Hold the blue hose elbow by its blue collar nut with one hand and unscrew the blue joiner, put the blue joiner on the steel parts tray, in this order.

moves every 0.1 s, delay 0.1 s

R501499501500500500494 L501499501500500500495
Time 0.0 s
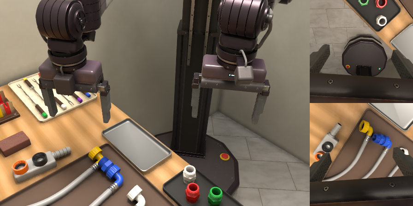C537 R459604374500600500598500482110e475552463 L535600368500600500402500518110e579553447

R501497500495506504500 L498498500496501498500
R501494498488514510484 L494495500489502495485
R502491497482521514500 L491492500483503491500
R503488495476525515500 L488491500479505489500
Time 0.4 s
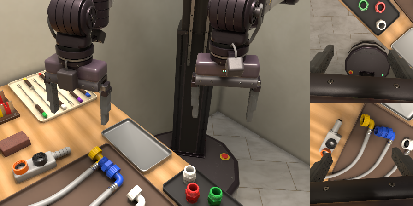C537 R459603373489599489594507468099e473554468 L533599367506599489402508519095e582553447

R504487494471525514490 L486490499477507489490
R505486491465523511500 L483489497476511490500
R507485488460519505489 L479489496476517492490
R509485485459512497500 L476490496476524496500
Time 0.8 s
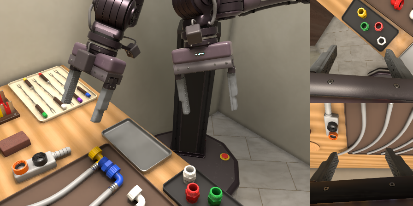C537 R461597369462580454575498434077e455552476 L526594366517587453409532525078e597548434

R510485484461505489489e504505531 L474490497477529499489
R512484483462496481500e497501537 L473491497479534502500
R513484483465488474489e488496535 L470492497481539503490
R512486484470481468500e480491525 L468493497482543504500
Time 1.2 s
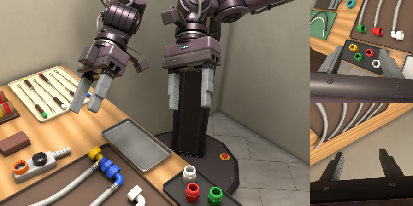C537 R465590361473549417566446447055e453552488 L515590363488565425427545551057e606532416

R511485487476476463493e476488511 L467493497483544504493
R510485492485473460500e474487498 L468493498486544502500
R508484498494472461500e475487487 L469493499490542499500
R505482504503472463500e476485480 L471494500495539495500
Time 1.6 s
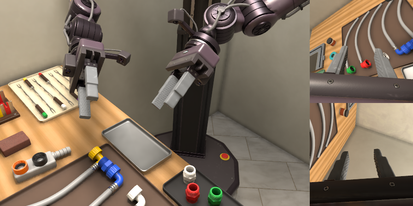C537 R470583356531518407527404490043e440546493 L499587361435546440473559576047e611514404

R502481511512474465500e475482475 L472494501501537490500
R498480517523477469500e473479475 L473495502508533485500
R495479521531479474500 L475495502514529481500
R494480524535483481500 L480494502518525478500
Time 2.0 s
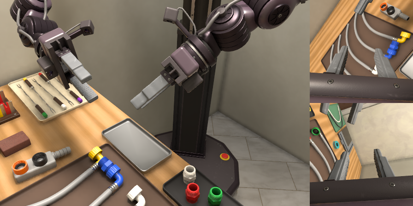C537 R470576361565517426490405469043e432540487 L489586361425561476518554582047e605504398

R494481524536487486500 L485493502520521478500
R496484521531491490500 L489494504518516482500
R498488517524494494500 L492494504514511488500
R500493510513496498500 L496494503508506494500
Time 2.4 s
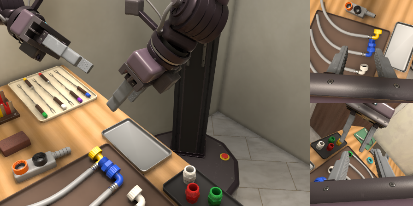C537 R467569369581532451481434427043e423530478 L483584361444582515553521582047e579493396

R502496504
hold
R503498502500500500500
hold
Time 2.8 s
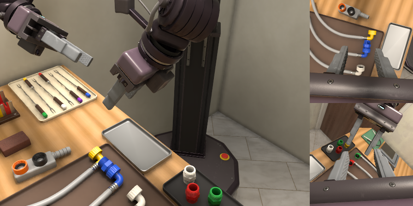C537 R467568371582535455483440422043e422528476 L482583361448583521556515581047e570492397

hold
hold
R501499501
L503499503
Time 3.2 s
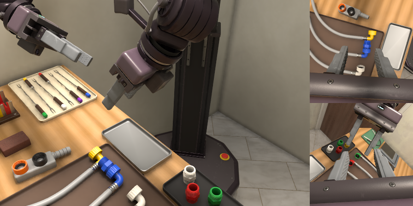C537 R467568371582535455482440422043e422528476 L482583361448583521557515581047e570492398

R503498502 L504498503
hold
R502499502 L502499502
hold
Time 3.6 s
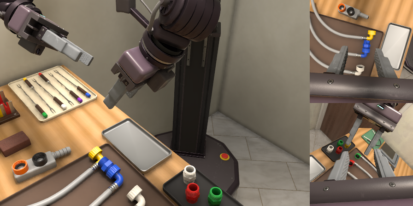C537 R467568371582535455483440422043e422529476 L482583361447583521556516581047e571492397

hold
R502500501 L501500502
R502504501e500504495 L502504502e494507502
R502510501e500510496 L502510501e495513502
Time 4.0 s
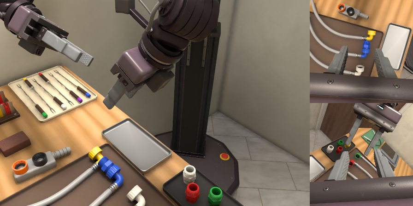C537 R467568371582535455483440422043e422529476 L482584361448583521557516581047e571492397

R501516502e500517496 L502516501e495519502
R501520501e501520495 L501520501e494522502
R501523501e501521495 L501523502e494525503
R501522501e501520495 L502522502e494525502
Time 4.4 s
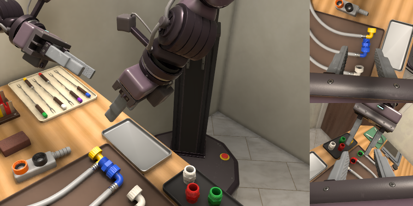C537 R467576371582535455483440422043e422535476 L482592361448583521557516581047e570499397

R502520502e501520495 L503520502e495523502
R502517502e501519496 L502517502e495520502
R502516502e500518496 L502516502e495519501
R501518501e500518495 L502517501e495521502
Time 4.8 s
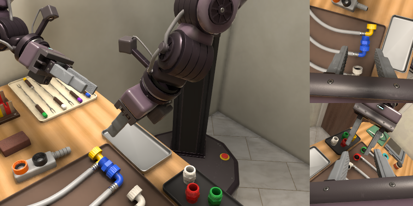C537 R467587371582535455483440422043e422546476 L482602361448583521557516581047e570510398

R501518501e500519495 L502518501e495522502
R501518501e501519496 L501519502e495522502
R501517501e501519496 L501517502e495520502
R502516501e500518496 L502516501e496519501
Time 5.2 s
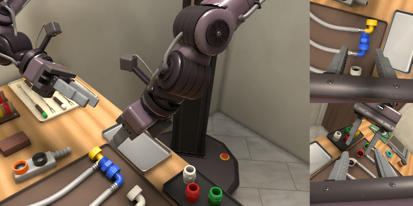C537 R467594371582535455483440422043e422552476 L482610361448583521557515581047e570517398

R502518502e500519496 L502518501e495521502
R501518502e501519496 L502519502e495522502
R501517501e501518496 L502517502e495521502
R502515501e500517496 L502515501e496519501
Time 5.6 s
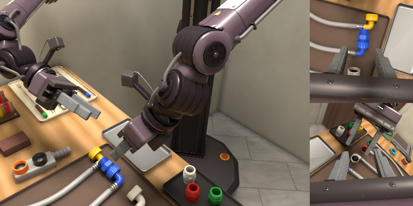C537 R467602371582535455483440422043e423561476 L482618361448583521557515581047e570525398

R502517501e500518496 L501517501e496520501
R501518501e500519496 L501517502e496521501
R501514501e500519497 L502514502e497519501
R501508501e500515497 L502509501e498513500
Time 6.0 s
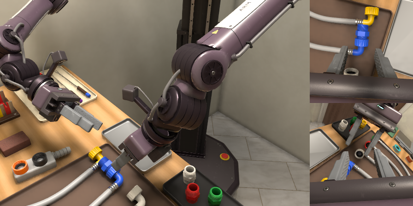C537 R467610371582535455483440422043e422569476 L482626361448583521557515581047e570533398

Le497508501
hold
hold
hold
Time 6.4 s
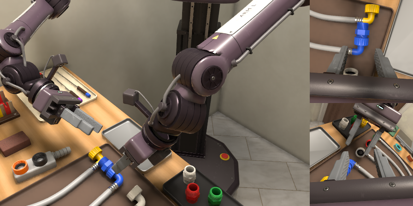C537 R467612371582535455483440422043e422573476 L482627361447583521556516581047e571536397

hold
L497506503499500499500
L493513505
L491516507499500499500
L492516506499500499500
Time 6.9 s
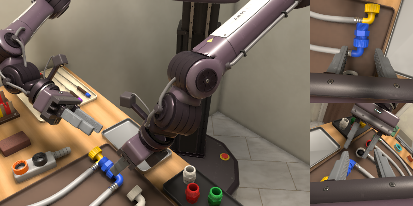C537 R467612371582535455483440422043e422573476 L480630362448583520557516581047e568538398

L493514505
L495511504
L496508504
L497506504
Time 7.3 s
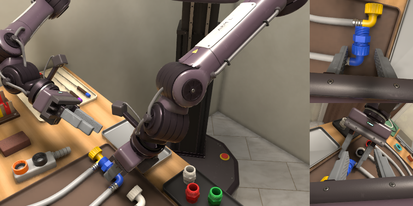C537 R467612371582535455483440422043e422573476 L477637364449584520557516581047e562543402

hold
L501500502
hold
hold
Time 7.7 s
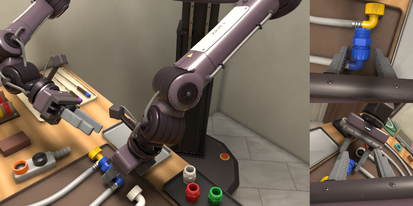C537 R467612371582535455483440422043e422573476 L475639364449584520557516581047e560545403

L502499502500500500460
L502499502500500500460
L502499502500500500460
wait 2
L502498502500500500467
L502497501
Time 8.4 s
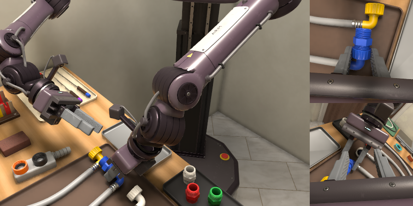C537 R467612371582535455483440422043e422573476 L475639364449584520557515581032e560545403

L503491499499500503500
L504485498499499506500
L507482496500498511500
L507481494500498515500
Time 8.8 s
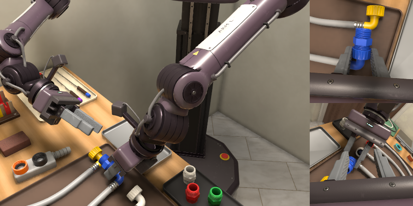C537 R467612371582535455483440422043e422573476 L476636363446582519556518581031e564543401

L508483492499499516500
L507485492499499515500
L506488494499498513500
L505490496499498510500
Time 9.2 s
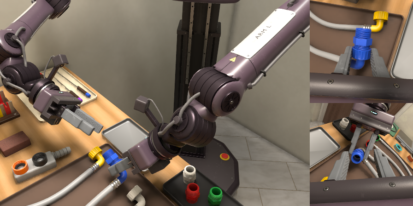C537 R467612371582535455483440422043e422573476 L479629360429568517548531582031e580545397

L503494498500499506500
hold
hold
hold
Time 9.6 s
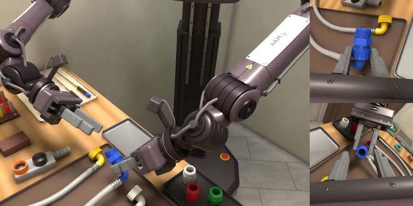C537 R467612371582535455483440422043e422573476 L479626358422561515544535583031e585547397

hold
R508504496
R514510491501501500500
R517513488502502501500
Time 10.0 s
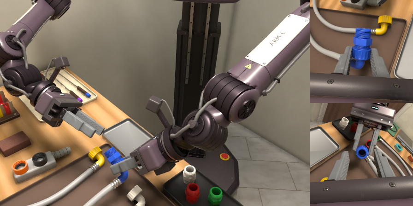C537 R469614370582535455482440422043e423573475 L479626358422561515544535583031e585547397

R517513487502502501500
R515512489
R512510491500501500500
R510507493
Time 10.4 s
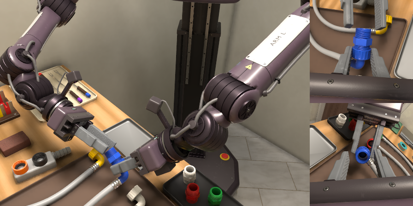C537 R475620364581536454481442421043e427576470 L479627358422561515544535583031e585547397

R508505495
R504503498
hold
hold
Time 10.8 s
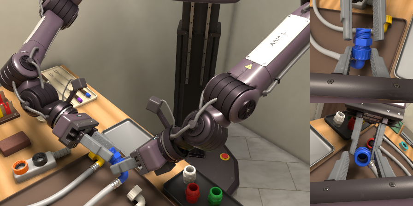C537 R478622362581536454481442421043e430578467 L479626358422561515544535583031e585547397

hold
R502498501500500500460
R502498501500500500460
R501499501500500501460
hold
R501499501500500500500
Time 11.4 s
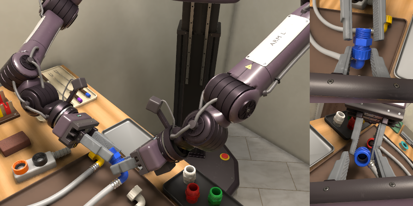C537 R478622362581537454481442421031e429578467 L479626358422561515544535583031e585547397

R502498501500500500469
R502499502
hold
R502499502492492507500
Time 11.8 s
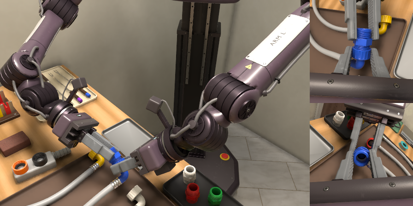C537 R478622362581537454481442421027e429578467 L479627358422561515544535583031e585547397

R502500502478478521500
R502500503468469531500
R501500503465466534500
R501500503465465533500
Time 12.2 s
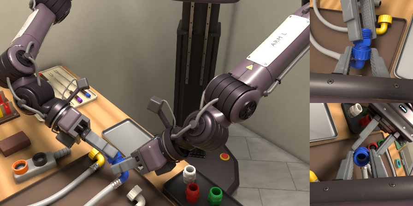C537 R478622362580550466528420447027e427571460 L480627358422561515544536583031e585547397

R500500502465466533500 L501498501500500500500
R500500502465466533500
R500500502465466533500
R499500501465466532500
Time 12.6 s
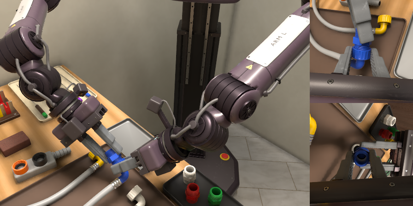C537 R477623362563572472577439517027e423561455 L480626358422561515544536582031e585547397

R499500501465466532500e489485505
R500500500465467532500
R500499500465467532500
R500498500465466532500
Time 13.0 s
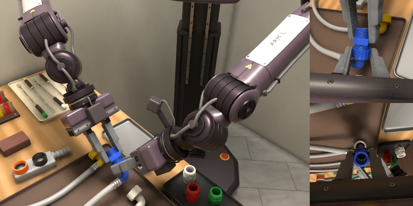C537 R477623362541581458568504573027e418555458 L480627358423561515545536582031e585547397

R500498500466466532500
R501498500465466532500
R502498500465466532500
R502498500465466532500
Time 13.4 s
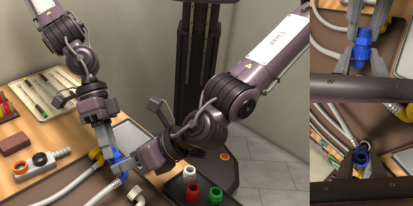C537 R476623361530570435507566575027e413552465 L480627358423562515545535582031e584547397

R502498501465465532500
R503497501465466533500
R503497501465466533500e500500501
R503498501466465533500
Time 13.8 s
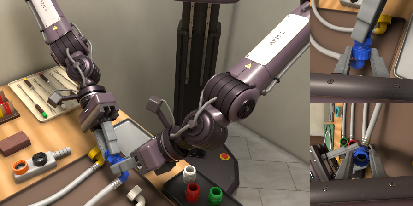C537 R476622361537548421442579520027e412553471 L480627358423562515545535582031e584547397

R503498502466465533500
R504498503465466532500
R504498503465466532500
R504498503466465533500
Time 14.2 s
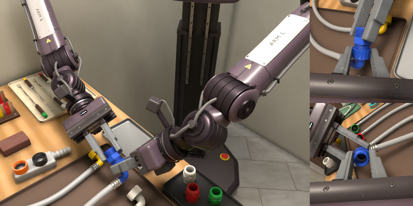C537 R477622361559531425419532450027e412552469 L479627358423561515544535582031e584547397

R503499503466466533500
R503500503466466533500
R503500503465466533500e507482470
R502499503473473525500
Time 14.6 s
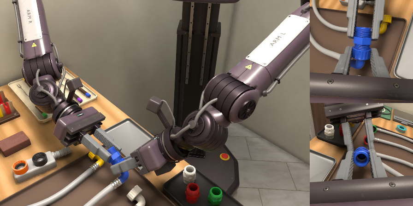C537 R477621362577532446458462418027e414549461 L480627358422561515544536583031e585547397

R501499502488487512500
R501499502497497503500
hold
hold
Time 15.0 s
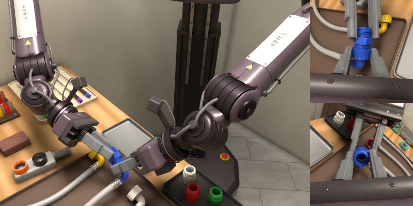C537 R477621362581537454481442421027e415543455 L480627358422561515544536582031e585547397

R501500501500500499516
hold
hold
hold
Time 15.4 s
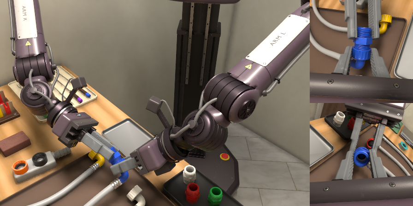C537 R477622362581536454481442421027e415544455 L479627358423561515544536582031e585547397

L501498501
hold
hold
hold
R502498500508508493500
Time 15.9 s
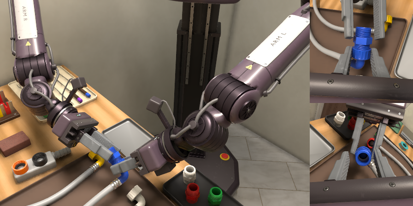C537 R477622362581536454481442421043e415544455 L479626358422561515544536583031e585547397

R501498500522522479500
R500498501532531470500
R499498500534533468500
R499498499534534467500
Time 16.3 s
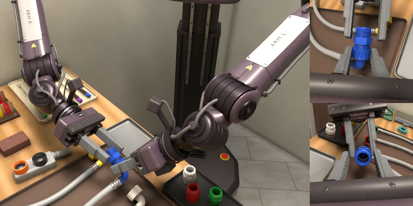C537 R477621362573530438440485421043e413550464 L479626358422561515544536583031e585547397

R500500500534534467500
R500500500534534467500
R499500500534534467500
R500500500534534467500
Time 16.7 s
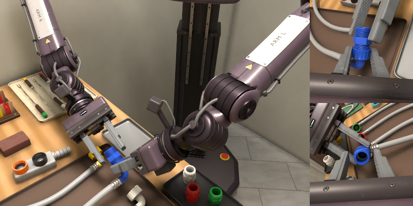C537 R477622361555533423419546463043e412553470 L479626358422561515544536583031e585548397

R500500501535534467500e500498498
R500500501535533467500
R500500501534533468500
R501501502535534468500
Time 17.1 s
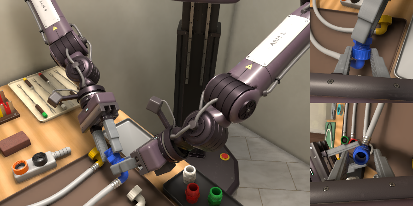C537 R476622361535552423453582534043e412552471 L479626358422561515544536583031e584547397

R501500502535534467500
R501500501535534467500
R501500502535534467500e510503477
R502500503535534467500
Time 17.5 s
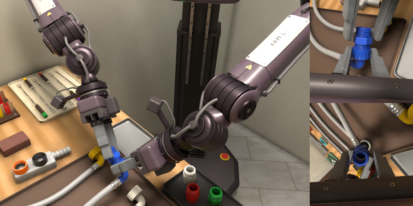C537 R476623361531573439522556580043e414553465 L479627358422561515544536583031e584547397

R502500503535534467500
R502500503535533467500
R502499503535533467500
R503498502535534467500
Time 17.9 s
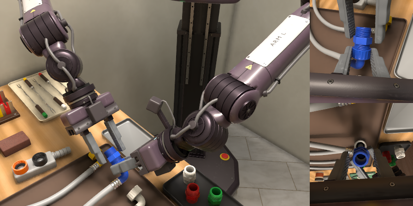C537 R476623362549580464578480560043e419557457 L479627358422561515544536583031e585547397

R503498502535534467500
R503498502534533467500
R503498501534533467500
R502498501534534467500
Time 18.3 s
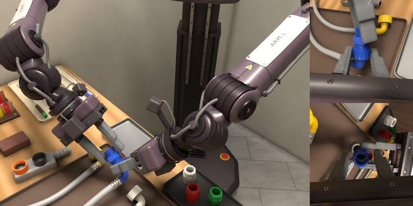C537 R477622362571565472566425493043e424564456 L479627358422561515544536583031e585547397

R502498501534534467500e508520510
R502498500534533467500
R502498500534533467500
R501498500527526475460
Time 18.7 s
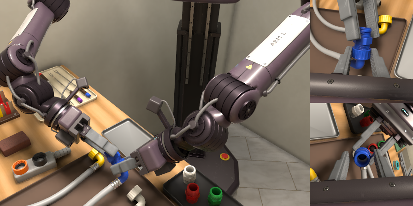C537 R477622362581545463514424437043e426571461 L479626358422561515544536583031e585547397

R501498501512512488460
R501499500502503497460
R501500500
R501499501500500501471
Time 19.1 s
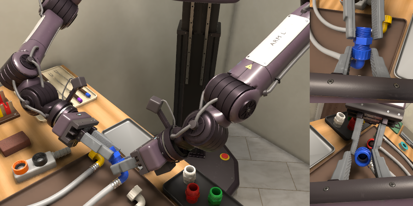C537 R477621362581536453480442421029e429578468 L480626358422561515544536583031e584547397

hold
R502499502492492508500
R502500503478478521500
R501501502469469531500
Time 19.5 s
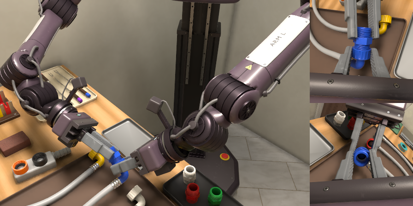C537 R477621362581538455487437423027e429576466 L479627358422561515544536582031e585547397

R501501502466467533500
R500501503465467533500
R500500503465467533500
R500500502465467533500
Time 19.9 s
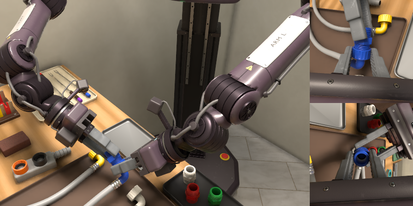C537 R477622362576559471551419471027e424565456 L480627358422561515544536582031e585547397

R500500501465466533500
R500500500465466533500
R500500500465467532500
R500499500465466532500e489488509
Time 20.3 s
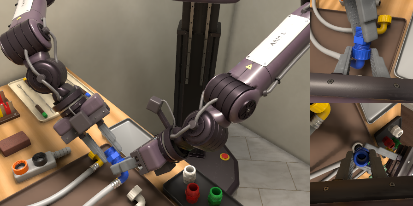C537 R477623362555578469581460543027e420558456 L480627358422561515544536582031e585547397

R500499500465466532500
R501498500465466532500
R501498500465466532500
R502498500465466532500
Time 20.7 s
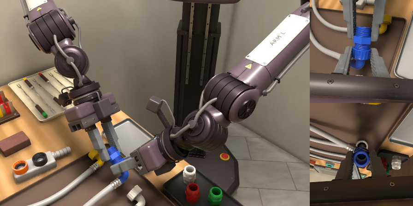C537 R476623362534579450549530582027e415553461 L480627358423561515545536582031e584547397

R502498500466466532500
R502498500466465532500
R503498501466465532500
R503498501465465532500
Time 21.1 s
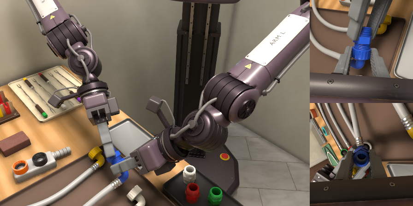C537 R476622361530563428480578560027e412552469 L480627358423562515544535582031e584547397

R504497501465465532500e500500501
R504497501465465533500e501499496
R504498502465465533500
R504498502466466533500
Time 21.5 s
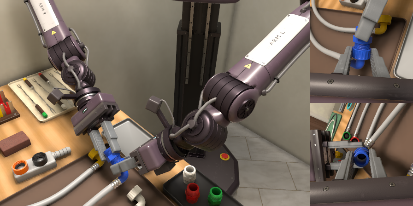C537 R476621361545540420426567493027e411552471 L479627358423561515544535582031e584547397

R504498503466466533500
R504499503466465533500
R504499503466465533500
R503500503466466533500
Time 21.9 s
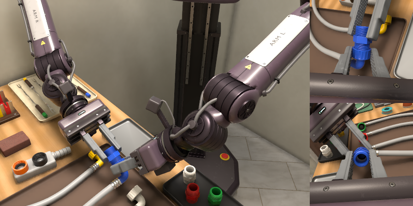C537 R477621362567529432428506431027e413551466 L479627358422561515544536583031e585547397

R503500503466466533500
R502500503473474525500e507484474
R501499502487488512500
R501499502497497503500
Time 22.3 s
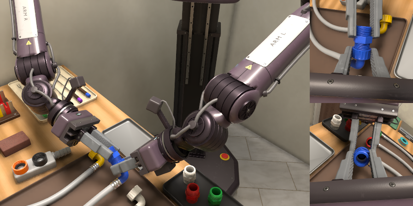C537 R477621362581536453479443421027e415543456 L480627358422561515544536582031e585547397

hold
hold
R501500501500500500516
hold
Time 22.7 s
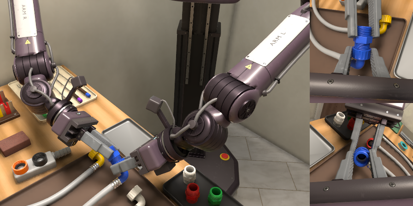C537 R477621362581536453481442421027e415543456 L479627358422561515544536582031e585547397

hold
hold
hold
hold
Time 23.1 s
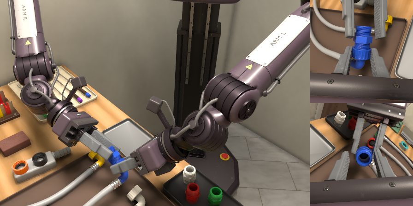C537 R477622363581537454481442421043e415543456 L479626358422561515544536583031e585547397

R501498500508508492500
R501498500522521479500
R500498500531531470500
R500498500534534467500
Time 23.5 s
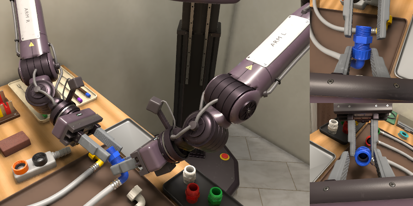C537 R477621362577531444454467418043e414546459 L479627358422561515544536583031e585547397

R500498499534534467500
R500499499534534467500
R500500499534534467500
R499500500535534467500
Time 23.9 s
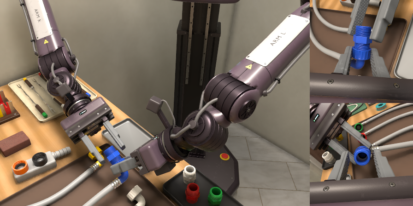C537 R477621362557532424419538455043e412552469 L479626358422561515544536583031e585547397

R500500501535533467500
R500500501534533467500
R500500501534534468500e501498494
R501501502535534468500
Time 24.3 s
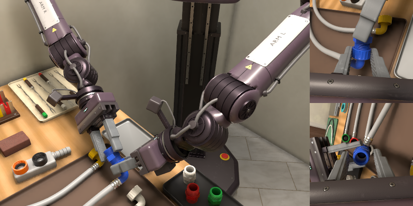C537 R476622362535553423453581534043e411552472 L479626358422561515544536583031e584547397

R501500501535534467500
R500501502535534467500
R500500502535534467500
R501500502535534467500e509503478
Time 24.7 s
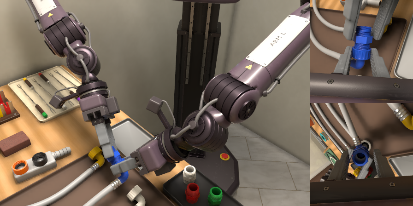C537 R476622362531571437513563577043e413552468 L479627358422561515544536583031e584547397

R502500503535534467500
R502499503535533467500
R503499503535533467500
R503499503535534467500
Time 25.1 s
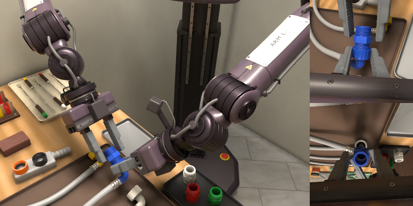C537 R476622362544580459571498571043e417555460 L479627358422561515544536583031e585547397

R503499502535534467500
R503499502535533467500
R503498502534533467500
R502498501534534467500
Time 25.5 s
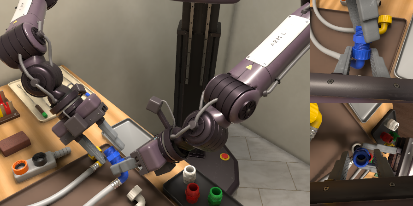C537 R477622363566570472575434511043e421560456 L479627358422561515544536583031e585547397

R502498501534534468500
R503498501534533468500
R502498500534533467500e509522515
R501498500534534467500
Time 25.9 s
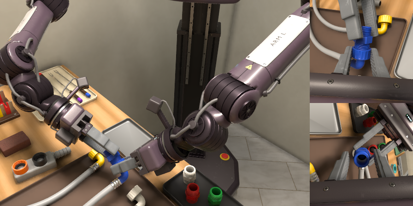C537 R477622363580548465523421443043e425569459 L479626358422561515544536583031e585547397

R500498500526526475460
R501499501512512488460
R501498500503503497460
hold
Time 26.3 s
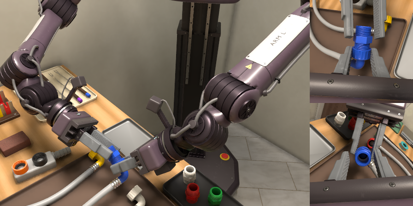C537 R477621363581537454481442421043e429577468 L479626358422561515544536583031e585547397

hold
R501499501499500500470
hold
hold
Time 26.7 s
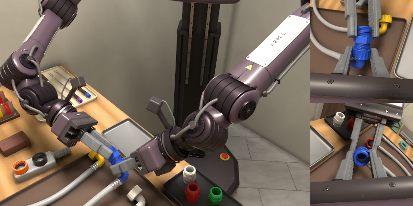C537 R477621362581536453480442421027e429577468 L479627358422561515544536582031e585547397

R502499502492492508500
R502500502478478522500
R502501502469469531500
R502501502466467533500
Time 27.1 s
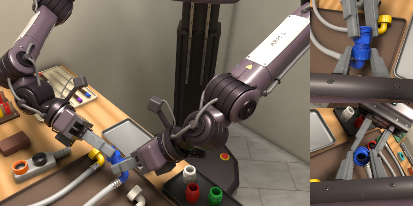C537 R477621362581545462511425435027e427573463 L480627358422561515544536582031e585548397

R501500503465467533500
R500500503465466533500
R500500502465466532500
R500500501465466532500
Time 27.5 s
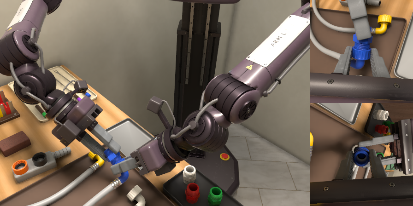C537 R477622363569567473570428498027e423562456 L480627358422561515544536582031e585547397

R500500501465466532500
R500500500465466532500
R500500500465466532500e490488508
R501499500465466532500
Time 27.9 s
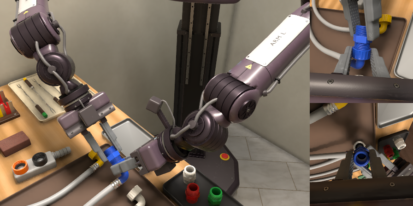C537 R476622362546581463576486564027e419556457 L480627358423561515544536582031e585547397

R501499500465466532500
R501499500466466532500
R501498500466466532500
R502498500466466532500
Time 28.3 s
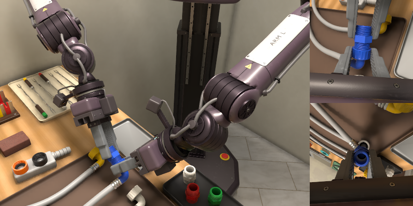C537 R475622362530573438517560578027e413552466 L480627358423561515544535582031e584547397

R503498500465465532500
R503498501465465533500
R503498501466466533500
R504498501466466533500e500500500
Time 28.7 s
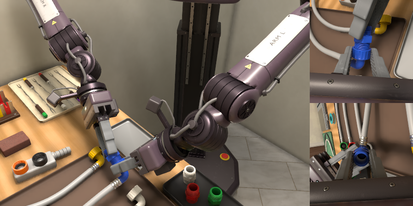C537 R475622362534554423456581537027e411552471 L479627358423561515545535582031e584547397

R504498501466465533500
R504498501466465533500
R504498502465465533500
R504498502465466533500
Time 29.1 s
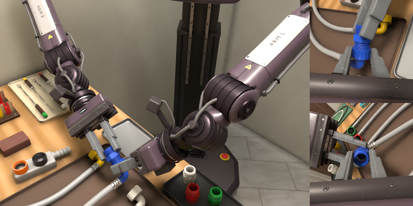C537 R476621361553534422419548466027e411552471 L479627358422561515544536582031e584547397

R504499503466466533500
R504499503466466533500
R504500503466466533500
R503500503466466533500e507483470
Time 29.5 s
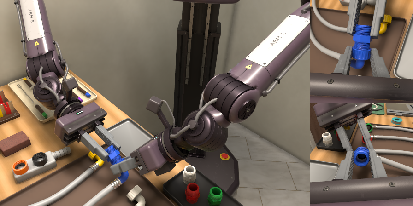C537 R477621362574530440444479420027e413550465 L479627358422561515544536582031e585547397

R502500502473474525500
R502499501487487512500
hold
R501499502
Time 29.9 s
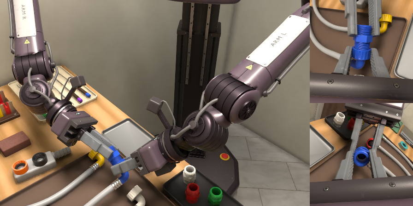C537 R477621362581537454481442421027e414544456 L480627358422561515544536582031e585547397

hold
R501500501500500500516
hold
hold
hold
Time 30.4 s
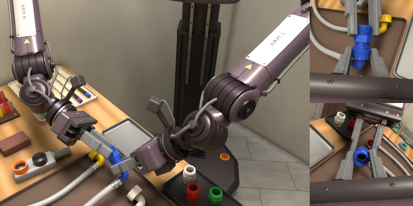C537 R477621362581537454481442421027e414544456 L480627358422561515544536582031e585547397

hold
hold
R501498500507508493500
R501498500521521480500
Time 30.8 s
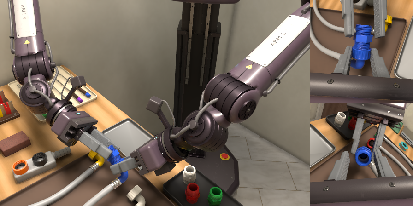C537 R477621363581537454481442421043e414544456 L479626358422561515544536583031e585548397

R500499501530529472500
R500498500531531470500
R500498499531532469500
R500499499532532469500
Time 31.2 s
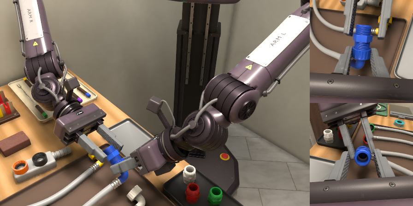C537 R477621362572529437437490423043e413550465 L479626358422561515544536583031e585548397

R500499500532531469500
R500500500532531469500
R500500500532532469500e500501503
R500500501532532470500
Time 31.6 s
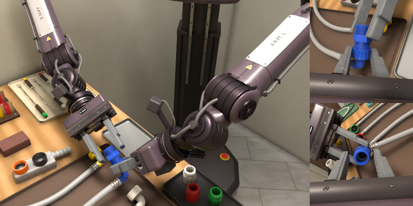C537 R476621362552535422421554471043e412553472 L479626358422561515544536583031e585548397

R500500501532531470500
R500501501532531469500
R500500501532532469500
R501500502533531470500
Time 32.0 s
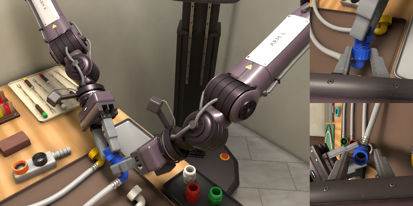C537 R476622362534554423457582538043e411552472 L479627358422561515544536583031e584547397

R501500502533531470500e505500482
R501500502533532469500
R501500502533532469500
R502500502533531469500
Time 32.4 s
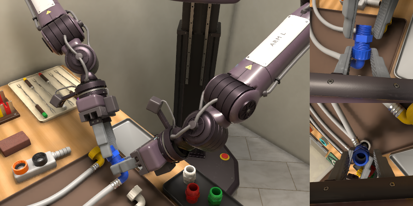C537 R476622362531573440522556580043e413552466 L479627358422561515544536583031e585548397

R502500503533531469500
R502499503533532470500
R502499503525525477460
R502499502512511489460
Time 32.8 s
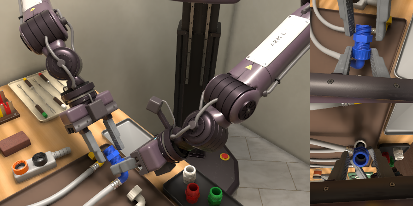C537 R476622363544581461573493568043e417556459 L479627358422561515544536583031e585548397

R501499501503502497460
hold
R502499501499500500472
Re500497498
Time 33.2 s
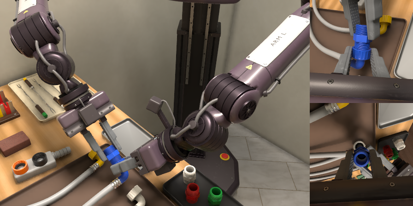C537 R476622363549580465578479559027e418556458 L479626358422561515544536582031e585547397

R501499501492493508500
R501499501479480520500
R501499501471471528500
R501499500468468531500
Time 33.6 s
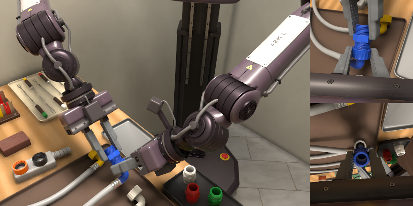C537 R476622363543581459570499571027e417554459 L480627358422561516544536582031e585547397

R501498500467468531500
R501498500467468531500
R501498500467468531500
R502498501467468531500
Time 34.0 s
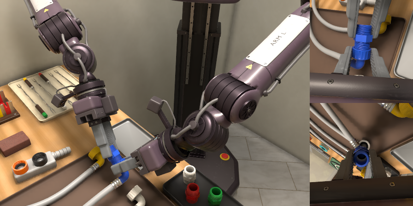C537 R475622362531573438517559579027e413552466 L480627358422561516545536582031e584547397

R502498501467468531500
R503497501467468531500e498499506
R503497501467468531500
R503498501467468531500
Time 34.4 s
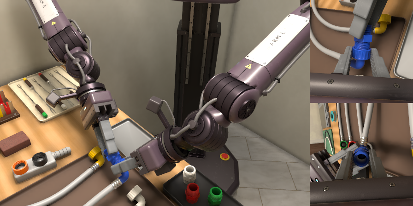C537 R475621362535553423453581534027e411552472 L480627358423562515545536582031e584547397

R503498502467468531500
R503498503467468531500
R504498503467468531500
R504498503467469530500
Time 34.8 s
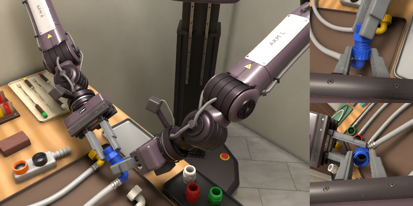C537 R476621362553535423419549466027e411552471 L479627358423562515544536582031e584547397

R503498503468469530500
R502499504468468530500e504490478
R501499504468468531500
R501499504468469531500
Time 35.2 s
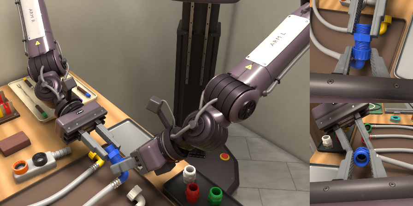C537 R476620362573529438440484422027e413549465 L479627358422561515544536583031e585548397

R501499503475476524500
R500498501488489511500
R500498501497497503500
hold
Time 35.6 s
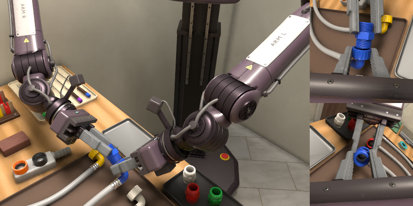C537 R476620363581536454480442421027e414544458 L479626358422561515544536583031e585547397

hold
R496493506
R492489512502501502500
R496494521508501508500
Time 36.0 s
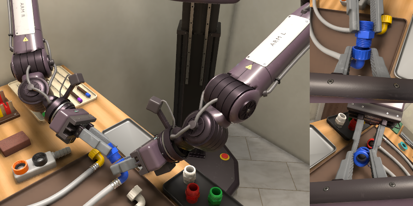C537 R475619364581536454481442421027e413543459 L479627358422561515544536583031e585547397

R505502529515500515500
R511506531519499519500
R514510530520499521500 L502500501
R515512529520499522500 L500503503500500496500
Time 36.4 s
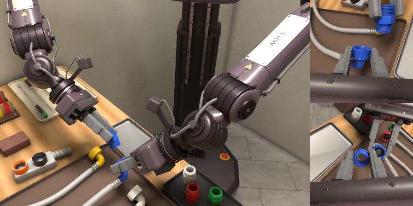C537 R476619375572559462490455411027e410533463 L479626358422561515544536583031e585547397

R514511530520500522500 L497507507500501491500
R514511531521500521500 L495510509500502487500
R513512529520500520500e523487459 L495512511500502485500
R510516522515500517500e525492461 L495512510500501486500
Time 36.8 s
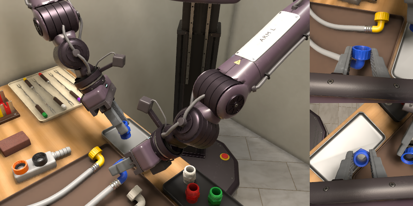C537 R482625388548586485501483401027e413526454 L478630360430569517549530582031e578545397

R507521515510500511500 L497513509500501487500
R504521509505500505500 L498513507500501490500
R502515503501500502500 L499510505499500494500
R501510501 L500507504499500497500
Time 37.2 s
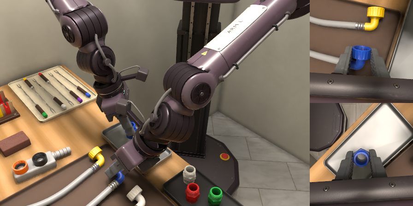C537 R485634395532595501502500400027e422526441 L476636364446582518555519581031e564544401

R502506500 L501506503500500498500
hold
hold
R501499501
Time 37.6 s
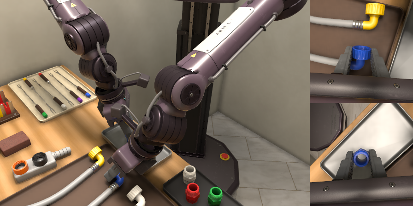C537 R485637395532595501502500400027e422527441 L475639364448583518556518581031e562545402

hold
R501500501500500500519 L502499502500500500516
hold
hold
R501499501
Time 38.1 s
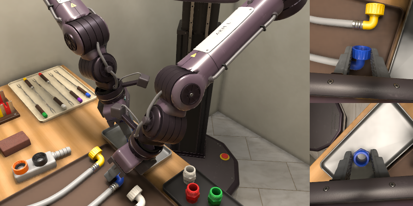C537 R485637395532595501502500400039e422527441 L475639364448583518556518581033e562545402

hold
hold
R500497501 L503497501
R497488501 L508489499
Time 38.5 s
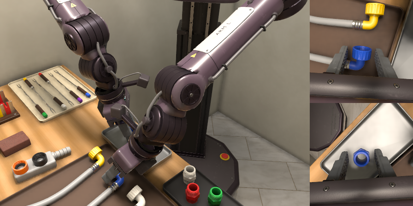C537 R485637395532595501502500400046e422527441 L475639364448583518556518581047e562545402

R494477501 L514479497
R491469500 L519472497e523478487
R490465501 L521469496
R491468501 L518472496
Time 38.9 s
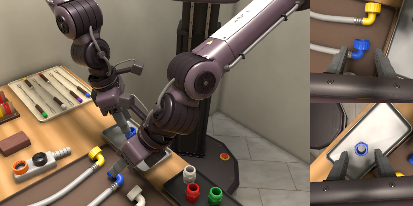C537 R481626395532595500502500400046e419523445 L481630362448584517556518581047e570538398

R493476501 L514478497
R496487501 L508488499
hold
L501499502
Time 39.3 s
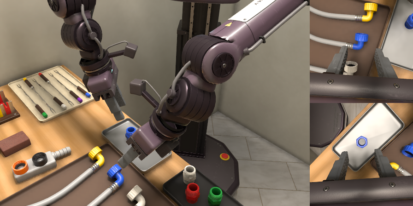C537 R478618395532595501502500400046e417518449 L486622361448584518556518581047e577532395

hold
hold
hold
hold
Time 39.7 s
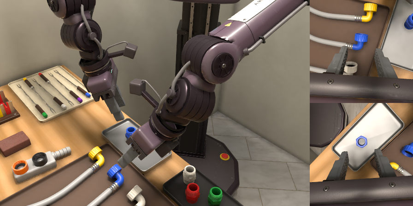C537 R478618395532595501502500400046e417518449 L486622361448583518556518581047e577532395

hold
hold
hold
hold
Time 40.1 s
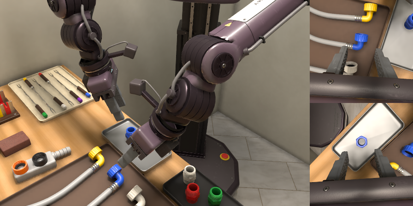C537 R478618395532595501502500400046e417518449 L486622361448583518556518581047e577532395

hold
hold
hold
hold
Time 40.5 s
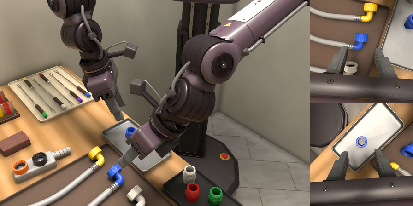C537 R478618395532595501502500400046e417518449 L486622361448584518556518581047e577532395

done
